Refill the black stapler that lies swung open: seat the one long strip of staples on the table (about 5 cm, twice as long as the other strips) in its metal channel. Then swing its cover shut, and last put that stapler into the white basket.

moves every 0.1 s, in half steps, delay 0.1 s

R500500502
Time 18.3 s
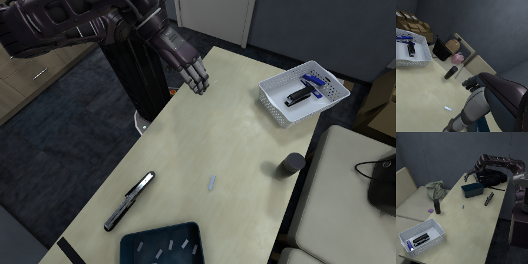C562 R492582332500600500586500449081t513490603i518589604m503590605r489590602l476588586e408559345

Rm500499500
Ri498500500m500484499r500491501l500498501
Ri496500500m500463488r500464495l502480506
Ri496500500m501453468r502447473l505455497
Ri497500500m502466463r502458456l506449473
Rr502481463l503469461
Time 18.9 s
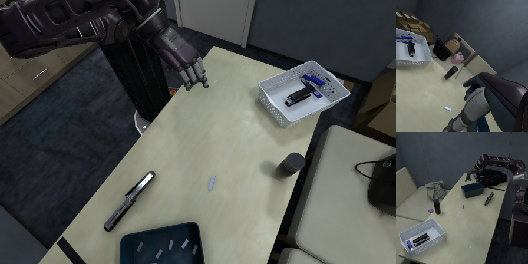C562 R492582332500600500586500449062t513490603i514589604m504540576r491536576l481542582e408559345

Rl502491469
Rm500499495l500500489
Rt500501500i500499500m500500496r500501496l501500496
R503512495t500508501i500491500r500501497
R507532484500496500500t500512496i500486493e504534481
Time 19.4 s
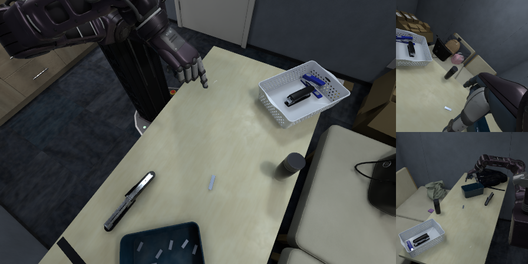C562 R492583332500600500586500449056t513492604i513585604m505537563r491534556l482532551e408559344

R512556471500494500500t500514490i500485487l500500499e508554471
R515574458500494500500t500512487i500489488
R515586451500492500500t500511490i500490494
R517594449500492500500t501511495i501490498e506552480
R518598446498492500500t501510498i501495500e510554481
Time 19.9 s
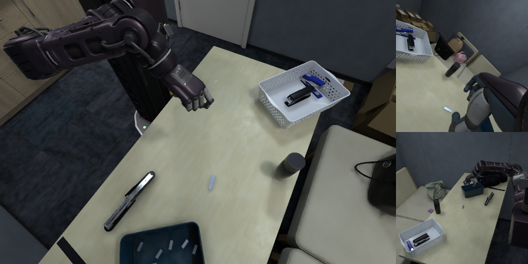C562 R496601322500600501589501455025t513513591i513563592m505537563r492534556l482533550e410571339

R518600444498492500500t501504500i501495500e512552483
R518600446500490498500t500501500e515542486
R518600446500490498500i500497500e522532489
R518598446500492498500t500502500e529524491
R520598444498492500500t500501499i500498499
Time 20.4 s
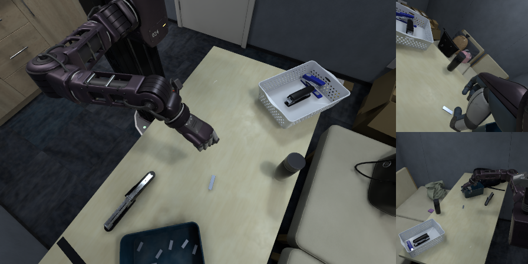C562 R500627307500600501593500462017t514518591i514558592m505537563r492534556l482533550e415581335

R518596446498492500500t500506498i501494497m500500498r500500498l500501498
R519594448498492499500t500502499i500498499m500500499r500500499l500500499
R516582455500492498500t501505499i501496499m500500498r500500498l500500499
R514570462500494498500t500499501i499503502m500500501r500500501l500500501
R510552471500496498500
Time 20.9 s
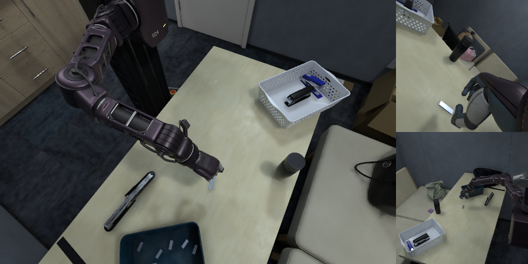C562 R504649295500600501595500469010t514523589i515554590m505537561r492534554l482533549e427590333

R508534482498496499500
R504518491
R503508497i500501500
R500502500500500500500
R500500500
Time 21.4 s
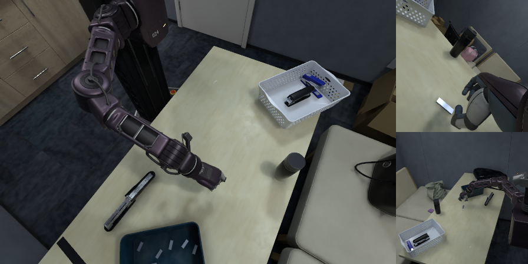C562 R506655291500600500595500470014t514521590i514558592m505537562r492534555l482533550e430594333

hold
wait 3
R499498504
R499496506
hold
hold
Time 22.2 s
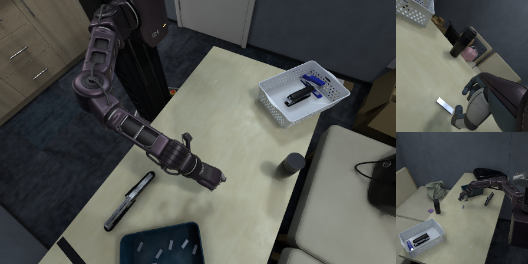C562 R506655292500600500595500470014t514521590i514558592m505537562r492534555l482533550e430593333

hold
R500516502
R502536501
R506554501
R508560500
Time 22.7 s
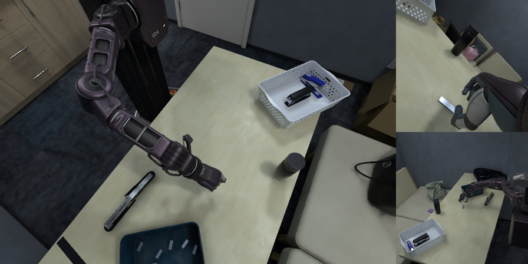C562 R506661291500600500595500470014t514521590i514558592m505537562r492534555l482533550e432597334

R506556501e522528505
R502548501
R500536502
R499524502
R499512504
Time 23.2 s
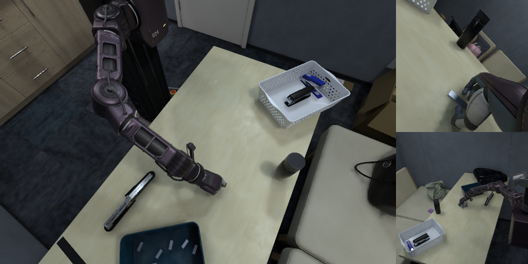C562 R507672291500600500595500470014t514521590i514558591m505537562r492534555l482533550e436603334

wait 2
R499500502
Rt501505500i501496501
hold
Ri500496500
R499500502t500502500i500495500
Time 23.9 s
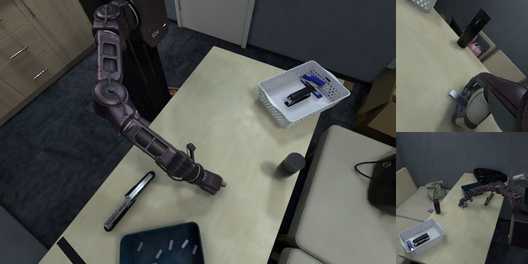C562 R507672291500600500595499470008t515525590i515555591m505537562r492534555l482533550e436603334

hold
Rt500501500i501496501
Rt500502500i501496501
Ri500496500
Rt500499500i499500500
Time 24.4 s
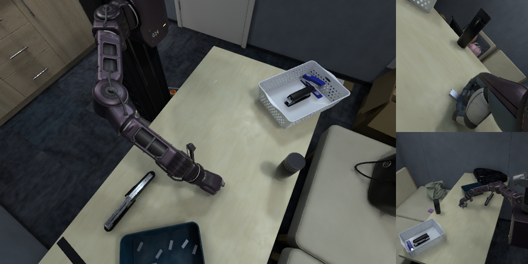C562 R507672291500600500595500470004t515527591i516550592m505537562r492534555l482533550e436603334

Rt500502499i500498499m500500499r500500499l501500499
Rm500500497r500500497l501500498
Rt500503499i500497499
Rt500503499m500500497l500500498
Rm500500497r500500498l500500498
Rr500500498
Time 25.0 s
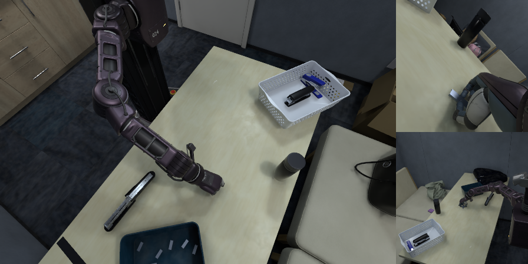C562 R507672291500600500595500470003t514527590i515549591m505537558r492534552l482533547e436603334

Rm500500498l500501498
R500496502
R500490502
R500482502i501497499r500501499
R499476504
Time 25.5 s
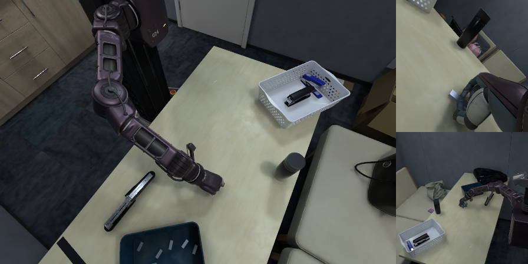C562 R507671291500600500595500470003t514527590i515549591m505537556r492534550l482534545e436602334

R492470502
R479462497499502502500
R461454491499504504500
R446448488499506506500
R426452483498510509500e444466499
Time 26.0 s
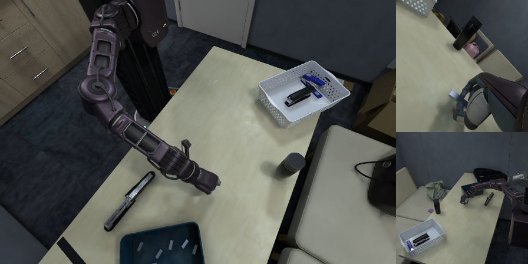C562 R500661289498600499595502468003t514527590i516549591m505537556r492535550l482534545e428596333

R411464478496512511500e436470501
R402478476497514513500
R397490475497516515500
R397496473497516515500
R397498471497516513500
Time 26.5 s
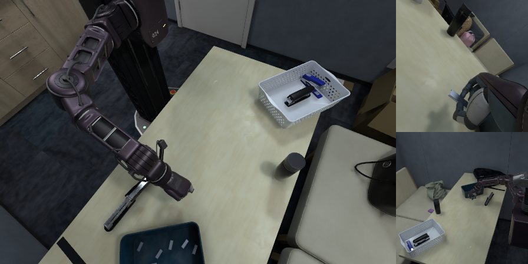C562 R476657282487599498589511456003t514527590i516549591m505537556r492535550l482534545e412592334

R397500473497514513500
R397500473495514515500
R397498473495516515500
R397498471495516515500
R399500472497514513500
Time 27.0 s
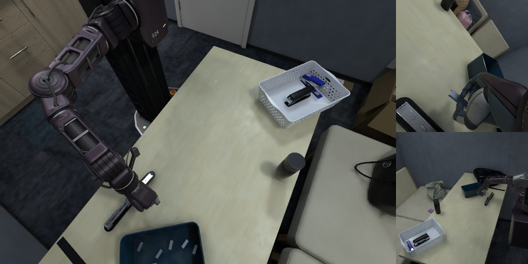C562 R449657275475597497581519445003t514527590i516549591m505537556r492535550l482534545e399595337

R408504475497512513500
R419508478496512511500
R432514483498510509500
R450516489497506507500
R468514493499504504500
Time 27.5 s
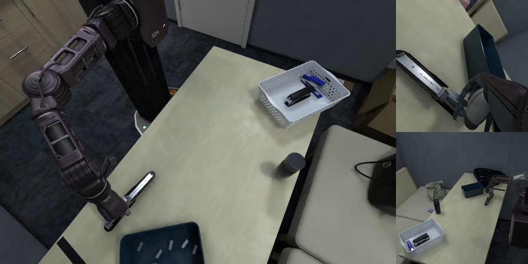C562 R430659269467594498574524437003t514527590i516549591m505537556r492535550l482534545e394597340

R481508496
R491504498499502502500t501504499i500496499
hold
R500500502
hold
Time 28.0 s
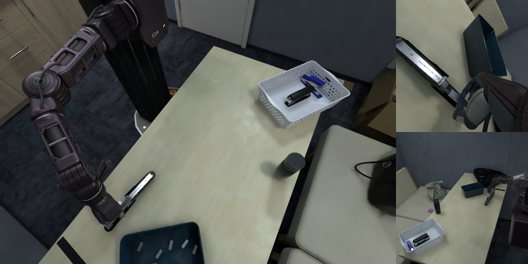C562 R427661268466594498573525436003t515527590i515549592m505537556r492535550l482534545e394597340

hold
R506498499498504499500
R509496494495506497500
R509498496
R504498499
hold
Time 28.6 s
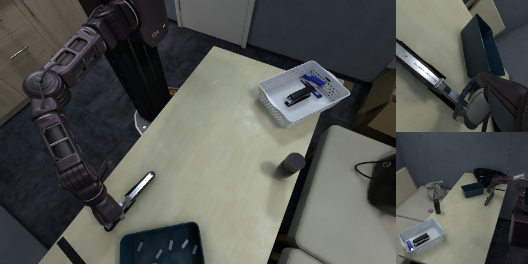C562 R428661267467594497571523434003t515527590i515549592m505537556r492535550l482534545e394597339

hold
hold
R498500499
R497500495
R494502493502498500500
R496502493
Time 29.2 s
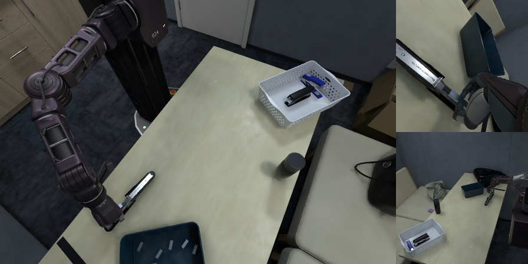C562 R428661266467594497571523434003t515527590i515549592m505537556r492535550l482534545e396597339

R494502493502498500500
R494502493500498500500
R497502497500498500500
R500504500
R500506502
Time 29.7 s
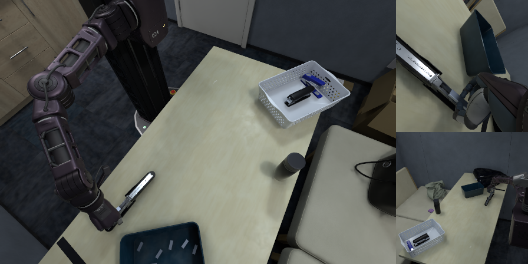C562 R426662264467594498573524435003t515527590i515549592m505537556r492535550l482534545e398597338

R500506502498498499500
R501502504494496491500
R501500504488496484500
R500498502485496481500
R500498502486496483500
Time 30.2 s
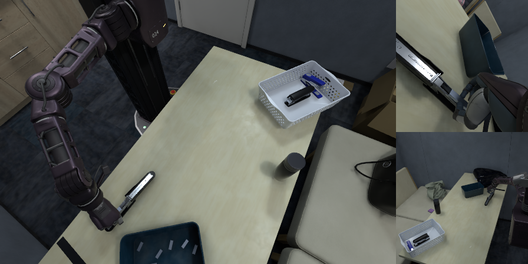C562 R427663264476596490576513436003t515527590i515548592m505537556r492535550l482534545e393598340

R500500502491496490500
R502500501
R504498501500500498500
R505498503499500496500
R501500504494498491500
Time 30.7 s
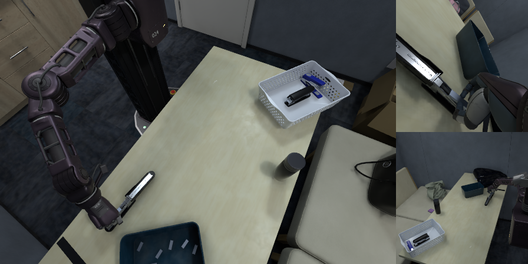C562 R427663263481597486577506437003t515527591i515548592m505537556r492535550l482534545e391598341

R499502504489496486500
R499502502489496488500
R499502502t500503499i501496497
R501502504
hold
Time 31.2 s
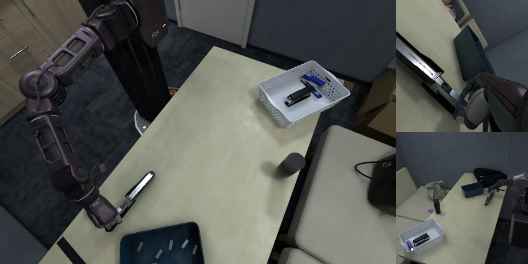C562 R427664263489597480579497439003t514527590i516548591m505537556r492535550l482534545e388599342

hold
hold
Rt501502500i500497500
Rt501496507i498506508m500500501
Rt500483513i497523514m500500502r500500501l500500501
Rt498471512i496536511m500499503r500499504
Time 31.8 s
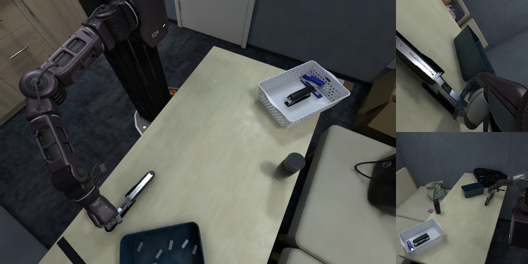C562 R427664263488597480579497439007t515524595i514552597m505537556r492535550l482534545e388599342

Rt500469506i500531503m500500505l500500501
Rt500480501i501516499r500500504l501498503
Rt499491499i501506499m500501503r500500502
Rt498496499i500503500
Rr500500501l500500501
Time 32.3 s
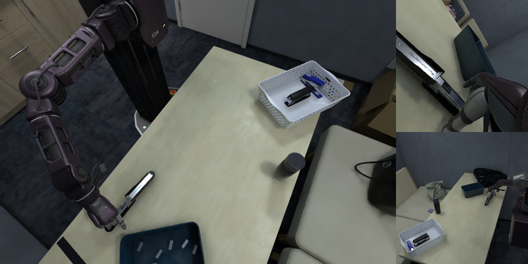C562 R427664263488597480579497439060t513490603i513589604m505537562r492534555l482532549e388599342

Rt499502501i500498501l500501501
R506484507503498497500t500511501i500488501
R509464512507498496500i500488501l500500501
R519454528511496493500t500512500i500488500
R531456546513496493500t500510500i500491500
R544472564513496493500t500505500i500496500
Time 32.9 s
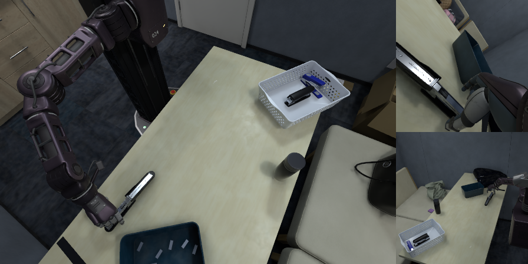C562 R430658267492599485580497440039t513503605i513573605m505537562r492534556l482533550e385599344

R553490576511498495500t500505500i500496500
R559502585511496495500
R561504586513496493500t500503500
R558508581513496493500i500497500r500500499
R552516574511498495500t500499500i499500500
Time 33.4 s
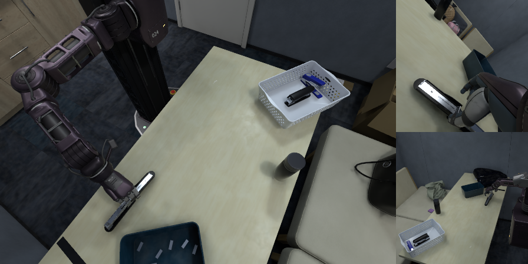C562 R443656286498600495582499442030t513510605i513568605m505537562r492534556l482533550e379599348

R541528560507498496500t500501500i500501500
R528540541505498497500i500501500
R516540523r500500501
R509532512
R506518507
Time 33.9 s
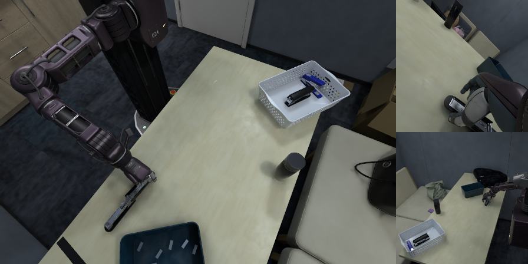C562 R451665297500600500582500443029t513510605i513568606m505537562r492534555l482533550e381599347

R503508505
hold
R500502502
hold
hold
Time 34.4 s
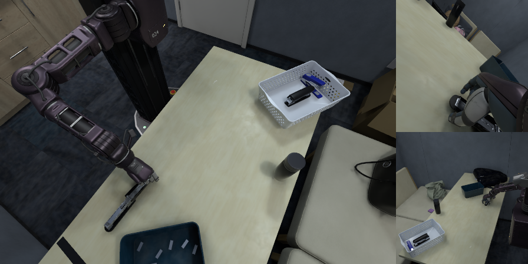C562 R451667298500600500582500443029t513511605i513568606m505537562r492534556l482533550e381599347

R502498501
hold
hold
R502498501
hold
R502500501
R502500501
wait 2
Rt500508500i500492500
Rt500512500i500488500
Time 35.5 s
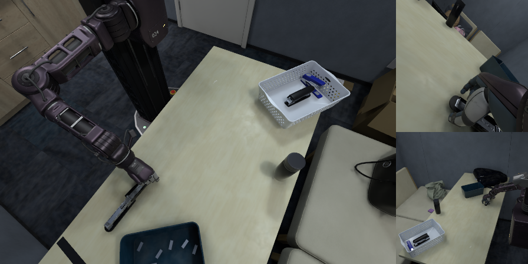C562 R452667298500600500582500443027t513512605i513566606m505537562r492534556l482533550e381599346

Rt500512500i500488500
Rt500504499i500495499r500500499
Rt500505498i501494498m500500497r500500497l500500498
hold
R500496502t501508499i501492499l501500498
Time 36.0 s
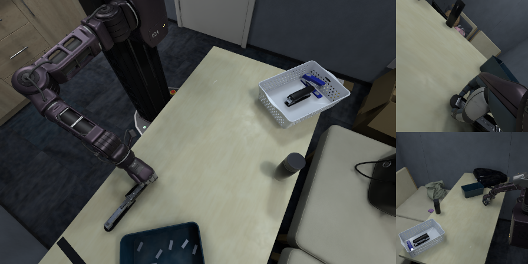C562 R452667298500600500582500443016t513519604i513558605m505537560r492534554l482533549e381599346

R500490502m500500497r500500498l501500498
R500482502498500500500
R500472502
R500460502497500503500m500500498r500501498l500501499
R500448500497500503500
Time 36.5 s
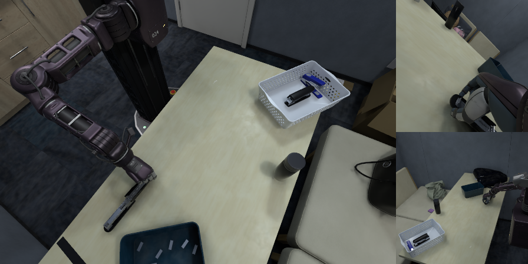C562 R452661298499600499582500443016t513519605i513558606m505537557r492534551l483533547e380599347

R497442495497500503500
R490438486497500503500
R485438479497500503500l500501499e495504505
R479440472497500503500e497506503
R475444465495500503500
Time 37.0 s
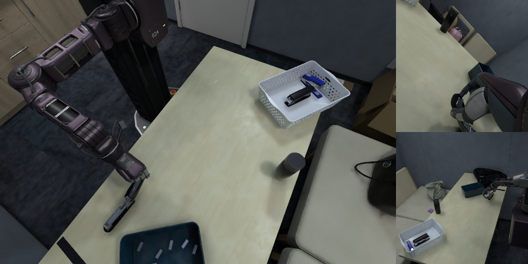C562 R448646293497600496582500443016t513519605i513558606m505537556r492535550l482534545e378599349

R472452459495500503500
R471460455495500503500
R468468450495500503500
R465478449
R462488445495500503500
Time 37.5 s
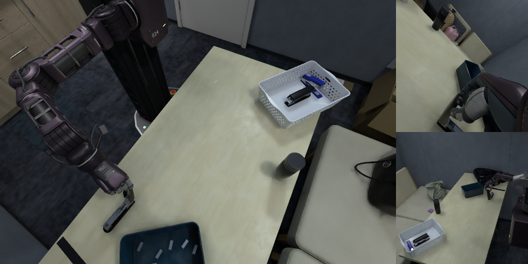C562 R440637281495600492582499443016t513519605i513558606m505537556r492535550l482534545e380598347

R460498444495500505500
R460508444495500505500
R465516447495500503500t499507498
R466526451495502503500
R468534452495502503500
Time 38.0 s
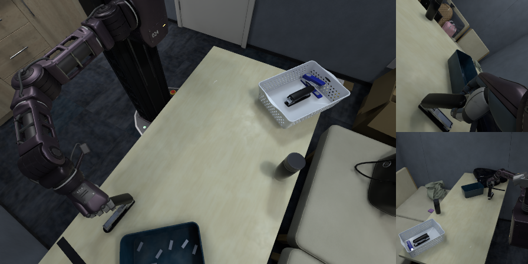C562 R431640267492599488582500443016t513519604i513558606m505537556r492535550l482534545e385597344

R471542457495500503500
R475546465495500503500
R481548474495500503500
R485548479497500503500
R488544484497500503500
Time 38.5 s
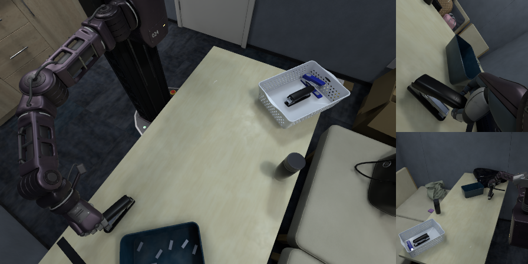C562 R424651258490598485582500443016t512519604i513558606m505537556r492535550l482534545e393597340

R491540490497500503500
R497534495497500503500
R500528498
R500520502t502507499
R500512502498500500500t501505500i500495499
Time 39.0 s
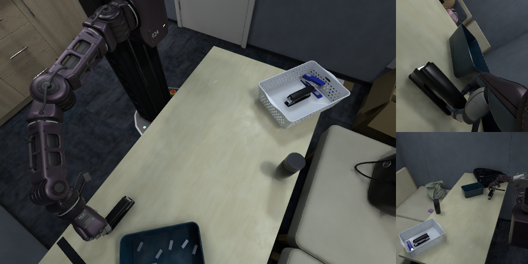C562 R423660256489598483582500443016t512519604i513558606m505537556r492535550l482534545e398599338

R501506504t500501500i500499500
Rt499499500i500502500
Rt499497500i500504500
Rt500494500i500508500m500500501r500500501l500500501
Rt500494500m500500503r500500502l500499502
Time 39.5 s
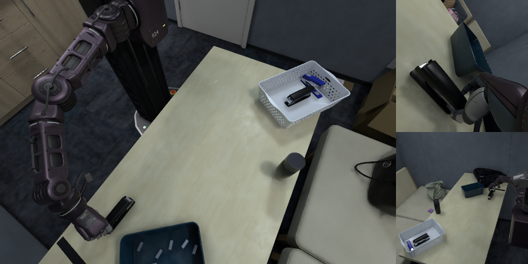C562 R423661256488598483583500443022t512515605i512562606m505537556r492535550l482534545e398600338

Rt501498500m500500505r500500503l500499503
Ri500501500l500499502
R504496507502500500500m500500503l500499502
R512496518507500496500m500500502r500500502l500500501
R519496528512500491500l500500501
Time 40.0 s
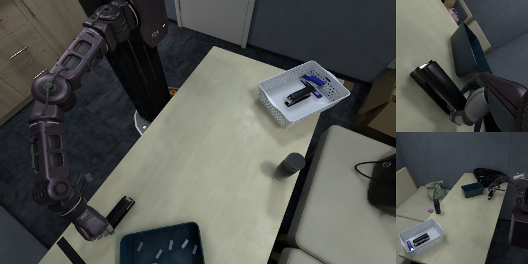C562 R424661257489598485583500444026t512513605i512566606m505537561r492534554l482533549e397599338

R523496538518500488500l500500501
R526496541520500487500r500499501
R525496537518500488500
R519496528514500490500
hold
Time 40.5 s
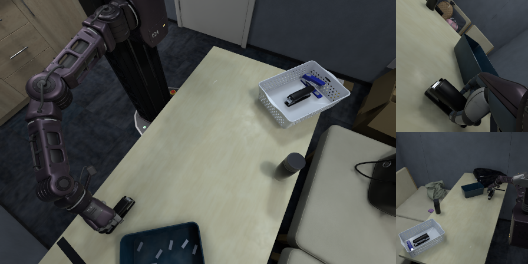C562 R430660265499600499583500443026t512513605i512566606m505537562r492534555l482533550e394599339

R504498507
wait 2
Rt500503500i500496500
Rt500512500i500487500
Rt500512500i500487500
Rt500505500i500492499
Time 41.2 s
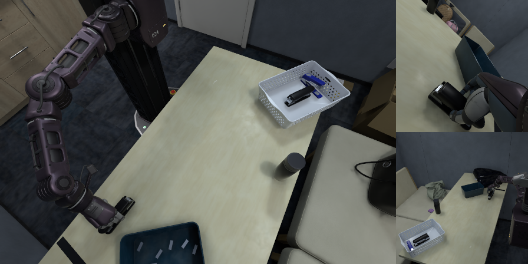C562 R430660266500600500583500444017t512518605i512559606m505537562r492534555l482533550e394599339

Rt500504499i501492498
Rt501512497i502486496m500500498r500500498l501500498
Rt502520494i503481494m500500497
R501484504r500500497
R503466505t502521494i504480493m500500497l500500498
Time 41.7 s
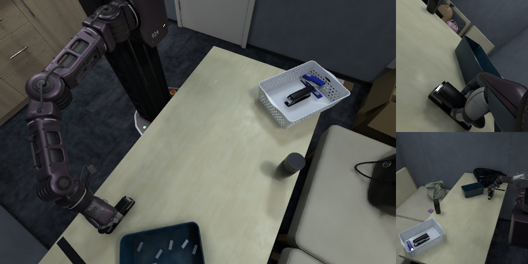C562 R430660266500600500583500444015t513519605i512557606m506537560r492533554l482533548e394598340

R520454516t501520494r500500498
R544454531500496500500i503479493m500500497r500500498l500500498
R567460548500494500500
R586468560500492500500t503519494m500500497r499500498l500501498
R594474566500490500500
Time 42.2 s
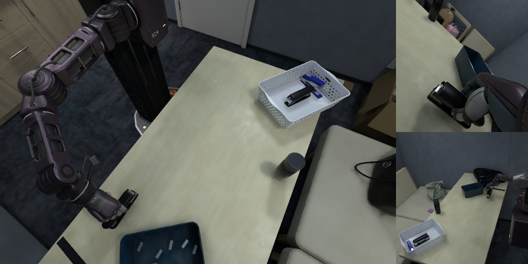C562 R439651273500600500584500446015t512519604i513557606m506537556r492533551l482533546e388597342

R596478568500490500500m500500498r500501498l500501498
R599478569500490498500
R599478569501490498500
R599476569502490500500t501520495m500501499r500501499l500501499
R599478569500490500500
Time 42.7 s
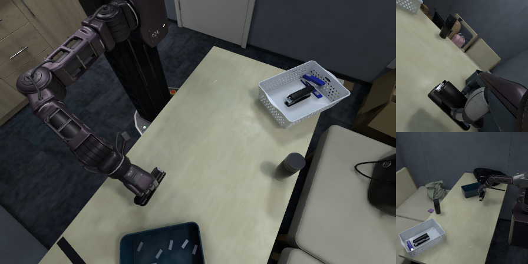C562 R463646289500600500588500453015t513519604i512557606m506537554r492534548l482534543e392596340

R598478567500490500500
R596478568500490500500
R596476568500490500500r499501499
R596476568500490500500
R596476568501490498500
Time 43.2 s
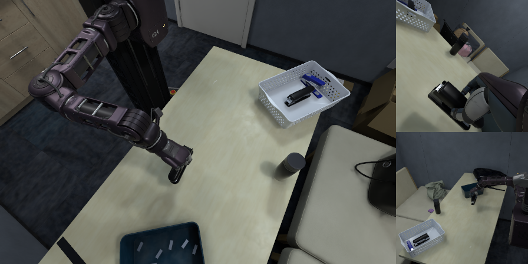C562 R488640306500600500592500461015t513519605i512557606m506538553r492535547l482535543e405596336

R596478568501490498500
R596480568500490500500
R598482567500492500500
R599486569500492500500
R599490569500490498500
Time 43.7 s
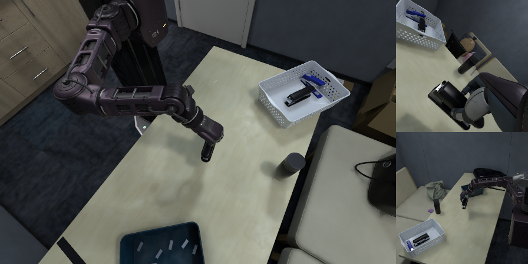C562 R512636322500600500595500468015t513519605i512557606m506538553r491536547l482535543e426595333

R596492568500490498500
R597496570500490500500
R597498570500490500500
R597498570498490499500
R597498570500490498500
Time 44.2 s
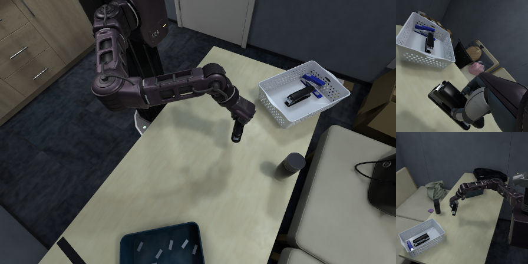C562 R537635339500600500597500477015t513519605i512557606m506538553r491536547l482535543e450595338

R597498570500490498500
R597498570500490500500
R596496568498492500500
R594496568498492499500
R592496567500490498500
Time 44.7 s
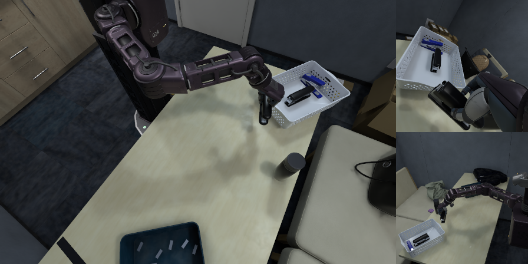C562 R561635356499600500599501485015t513519605i512557606m506538553r491536547l482535543e474596351

R582498559500492498500
R570498551500492498500
R552496537
R535496525
R520496514500498498500
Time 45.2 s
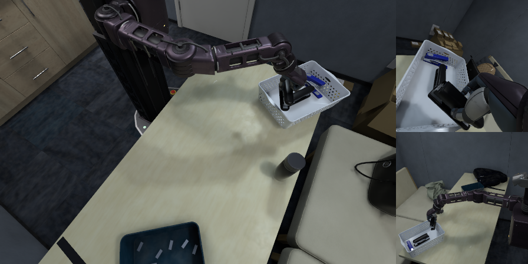C562 R579635368500600500600500491015t513519605i512557606m506538553r491536547l482535543e490596369

R511498510
Re507474511
R501498504498500500500
Re503474505
hold
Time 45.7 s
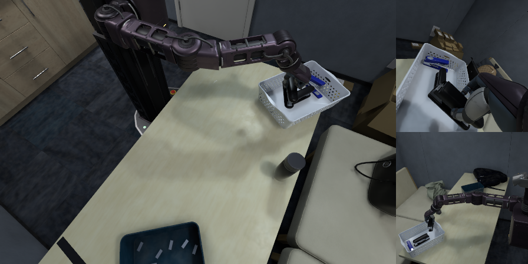C562 R581635370500600500600500492015t513519605i512557606m506538553r491536547l482535543e491594371

hold
hold
hold
hold
hold
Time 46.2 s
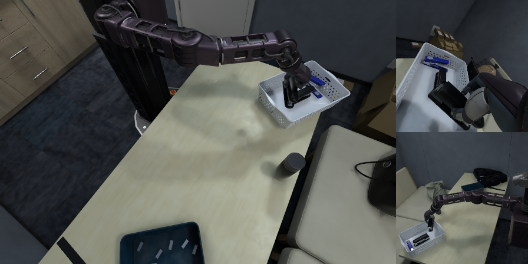C562 R581635370500600500600500492015t513519605i512557606m506538553r491536547l482535543e491592371

R495498503
hold
hold
hold
R499512502500496500500
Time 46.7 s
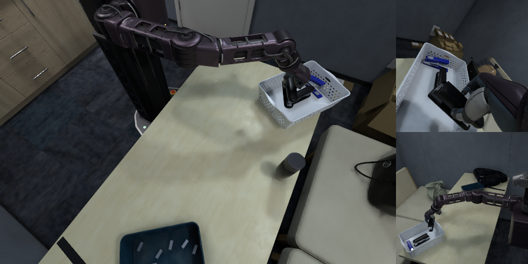C562 R581635370500600500600500492015t513519605i512557606m506538553r491536547l482535543e491592370

R499528502500492500500
R500546502500490500500
R501558504500490500500
R499566504500492500500
R499568504
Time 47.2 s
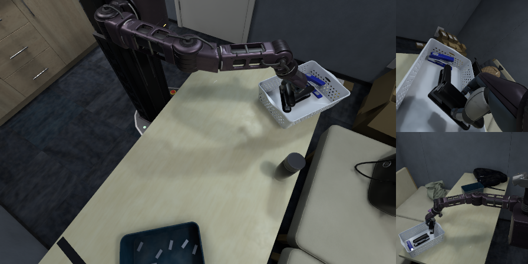C562 R581645370500600500600500499015t513519605i512557606m506538553r491536547l482535543e491600371

R499562502
R499552502
R499536502
R499524502
R500512502
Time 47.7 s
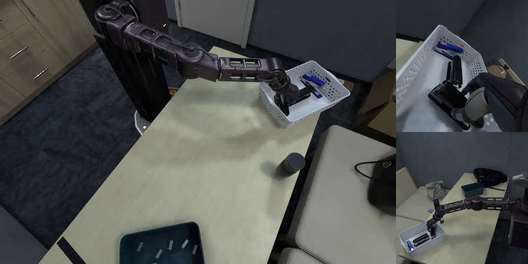C562 R581659370500600500600500500015t513519605i512557606m506538553r491536547l482535543e492607374

hold
hold
hold
Rt500510498i501490498
Rt501500500i500499500
Rt500498500i500502500
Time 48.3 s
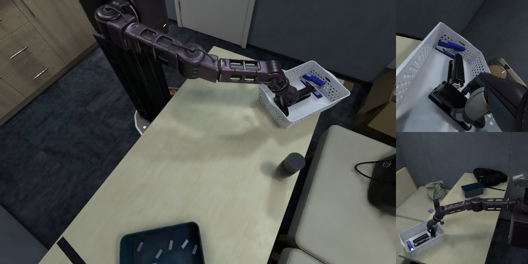C562 R581660370500600500600500500017t513518605i512557606m506538553r491536547l482535543e492607375

Rt500496500i500504500
Rt500493500i500509500m500499502r500500501l500500501
Rm500499505r501497503l501497503
Rt500499500i500504500m500498506r500498505l500499503
Rm500499506r500499503l501498503
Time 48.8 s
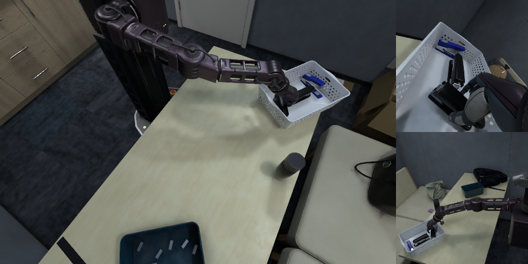C562 R581660370500600500600500500027t513511605i512566606m506536557r492533550l482533545e492607375

R499490502m500500504r500500502l500500504
R499474502m500501503r500500502
R499456502
R499444502r500500502l500500501
R499432502r500500502
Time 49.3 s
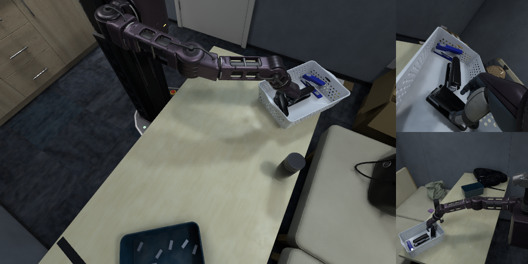C562 R581653370500600500600500500026t513513605i512566606m506537562r492534553l482533549e491603372

R499418502l501500501e498452490
R499410502
R499408502r500500501
R499420502
R499434504
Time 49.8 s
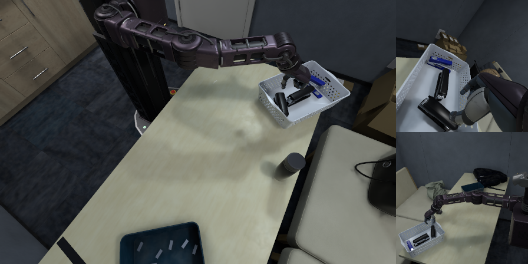C562 R581632370500600500600500500026t513513605i512566606m506537562r492533555l482533550e491592371

R499456504
R501476504
hold
hold
hold
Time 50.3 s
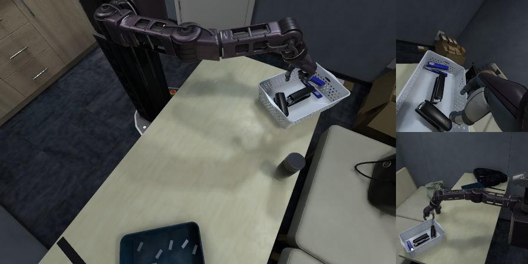C562 R581626370500600500600500500026t513513605i512566606m506537562r492533555l482533550e492589373

hold
hold
hold
hold
hold
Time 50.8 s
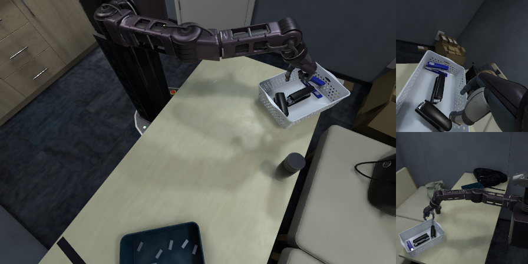C562 R581626370500600500600500500026t513513605i512566606m506537562r492533555l482533550e492589373

hold
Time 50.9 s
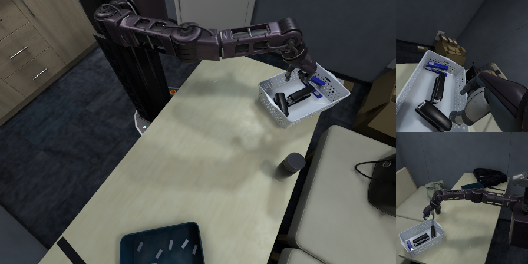C562 R581626370500600500600500500026t513513605i512566606m506537562r492533555l482533550e492589373

hold
hold
hold
R499498502
done
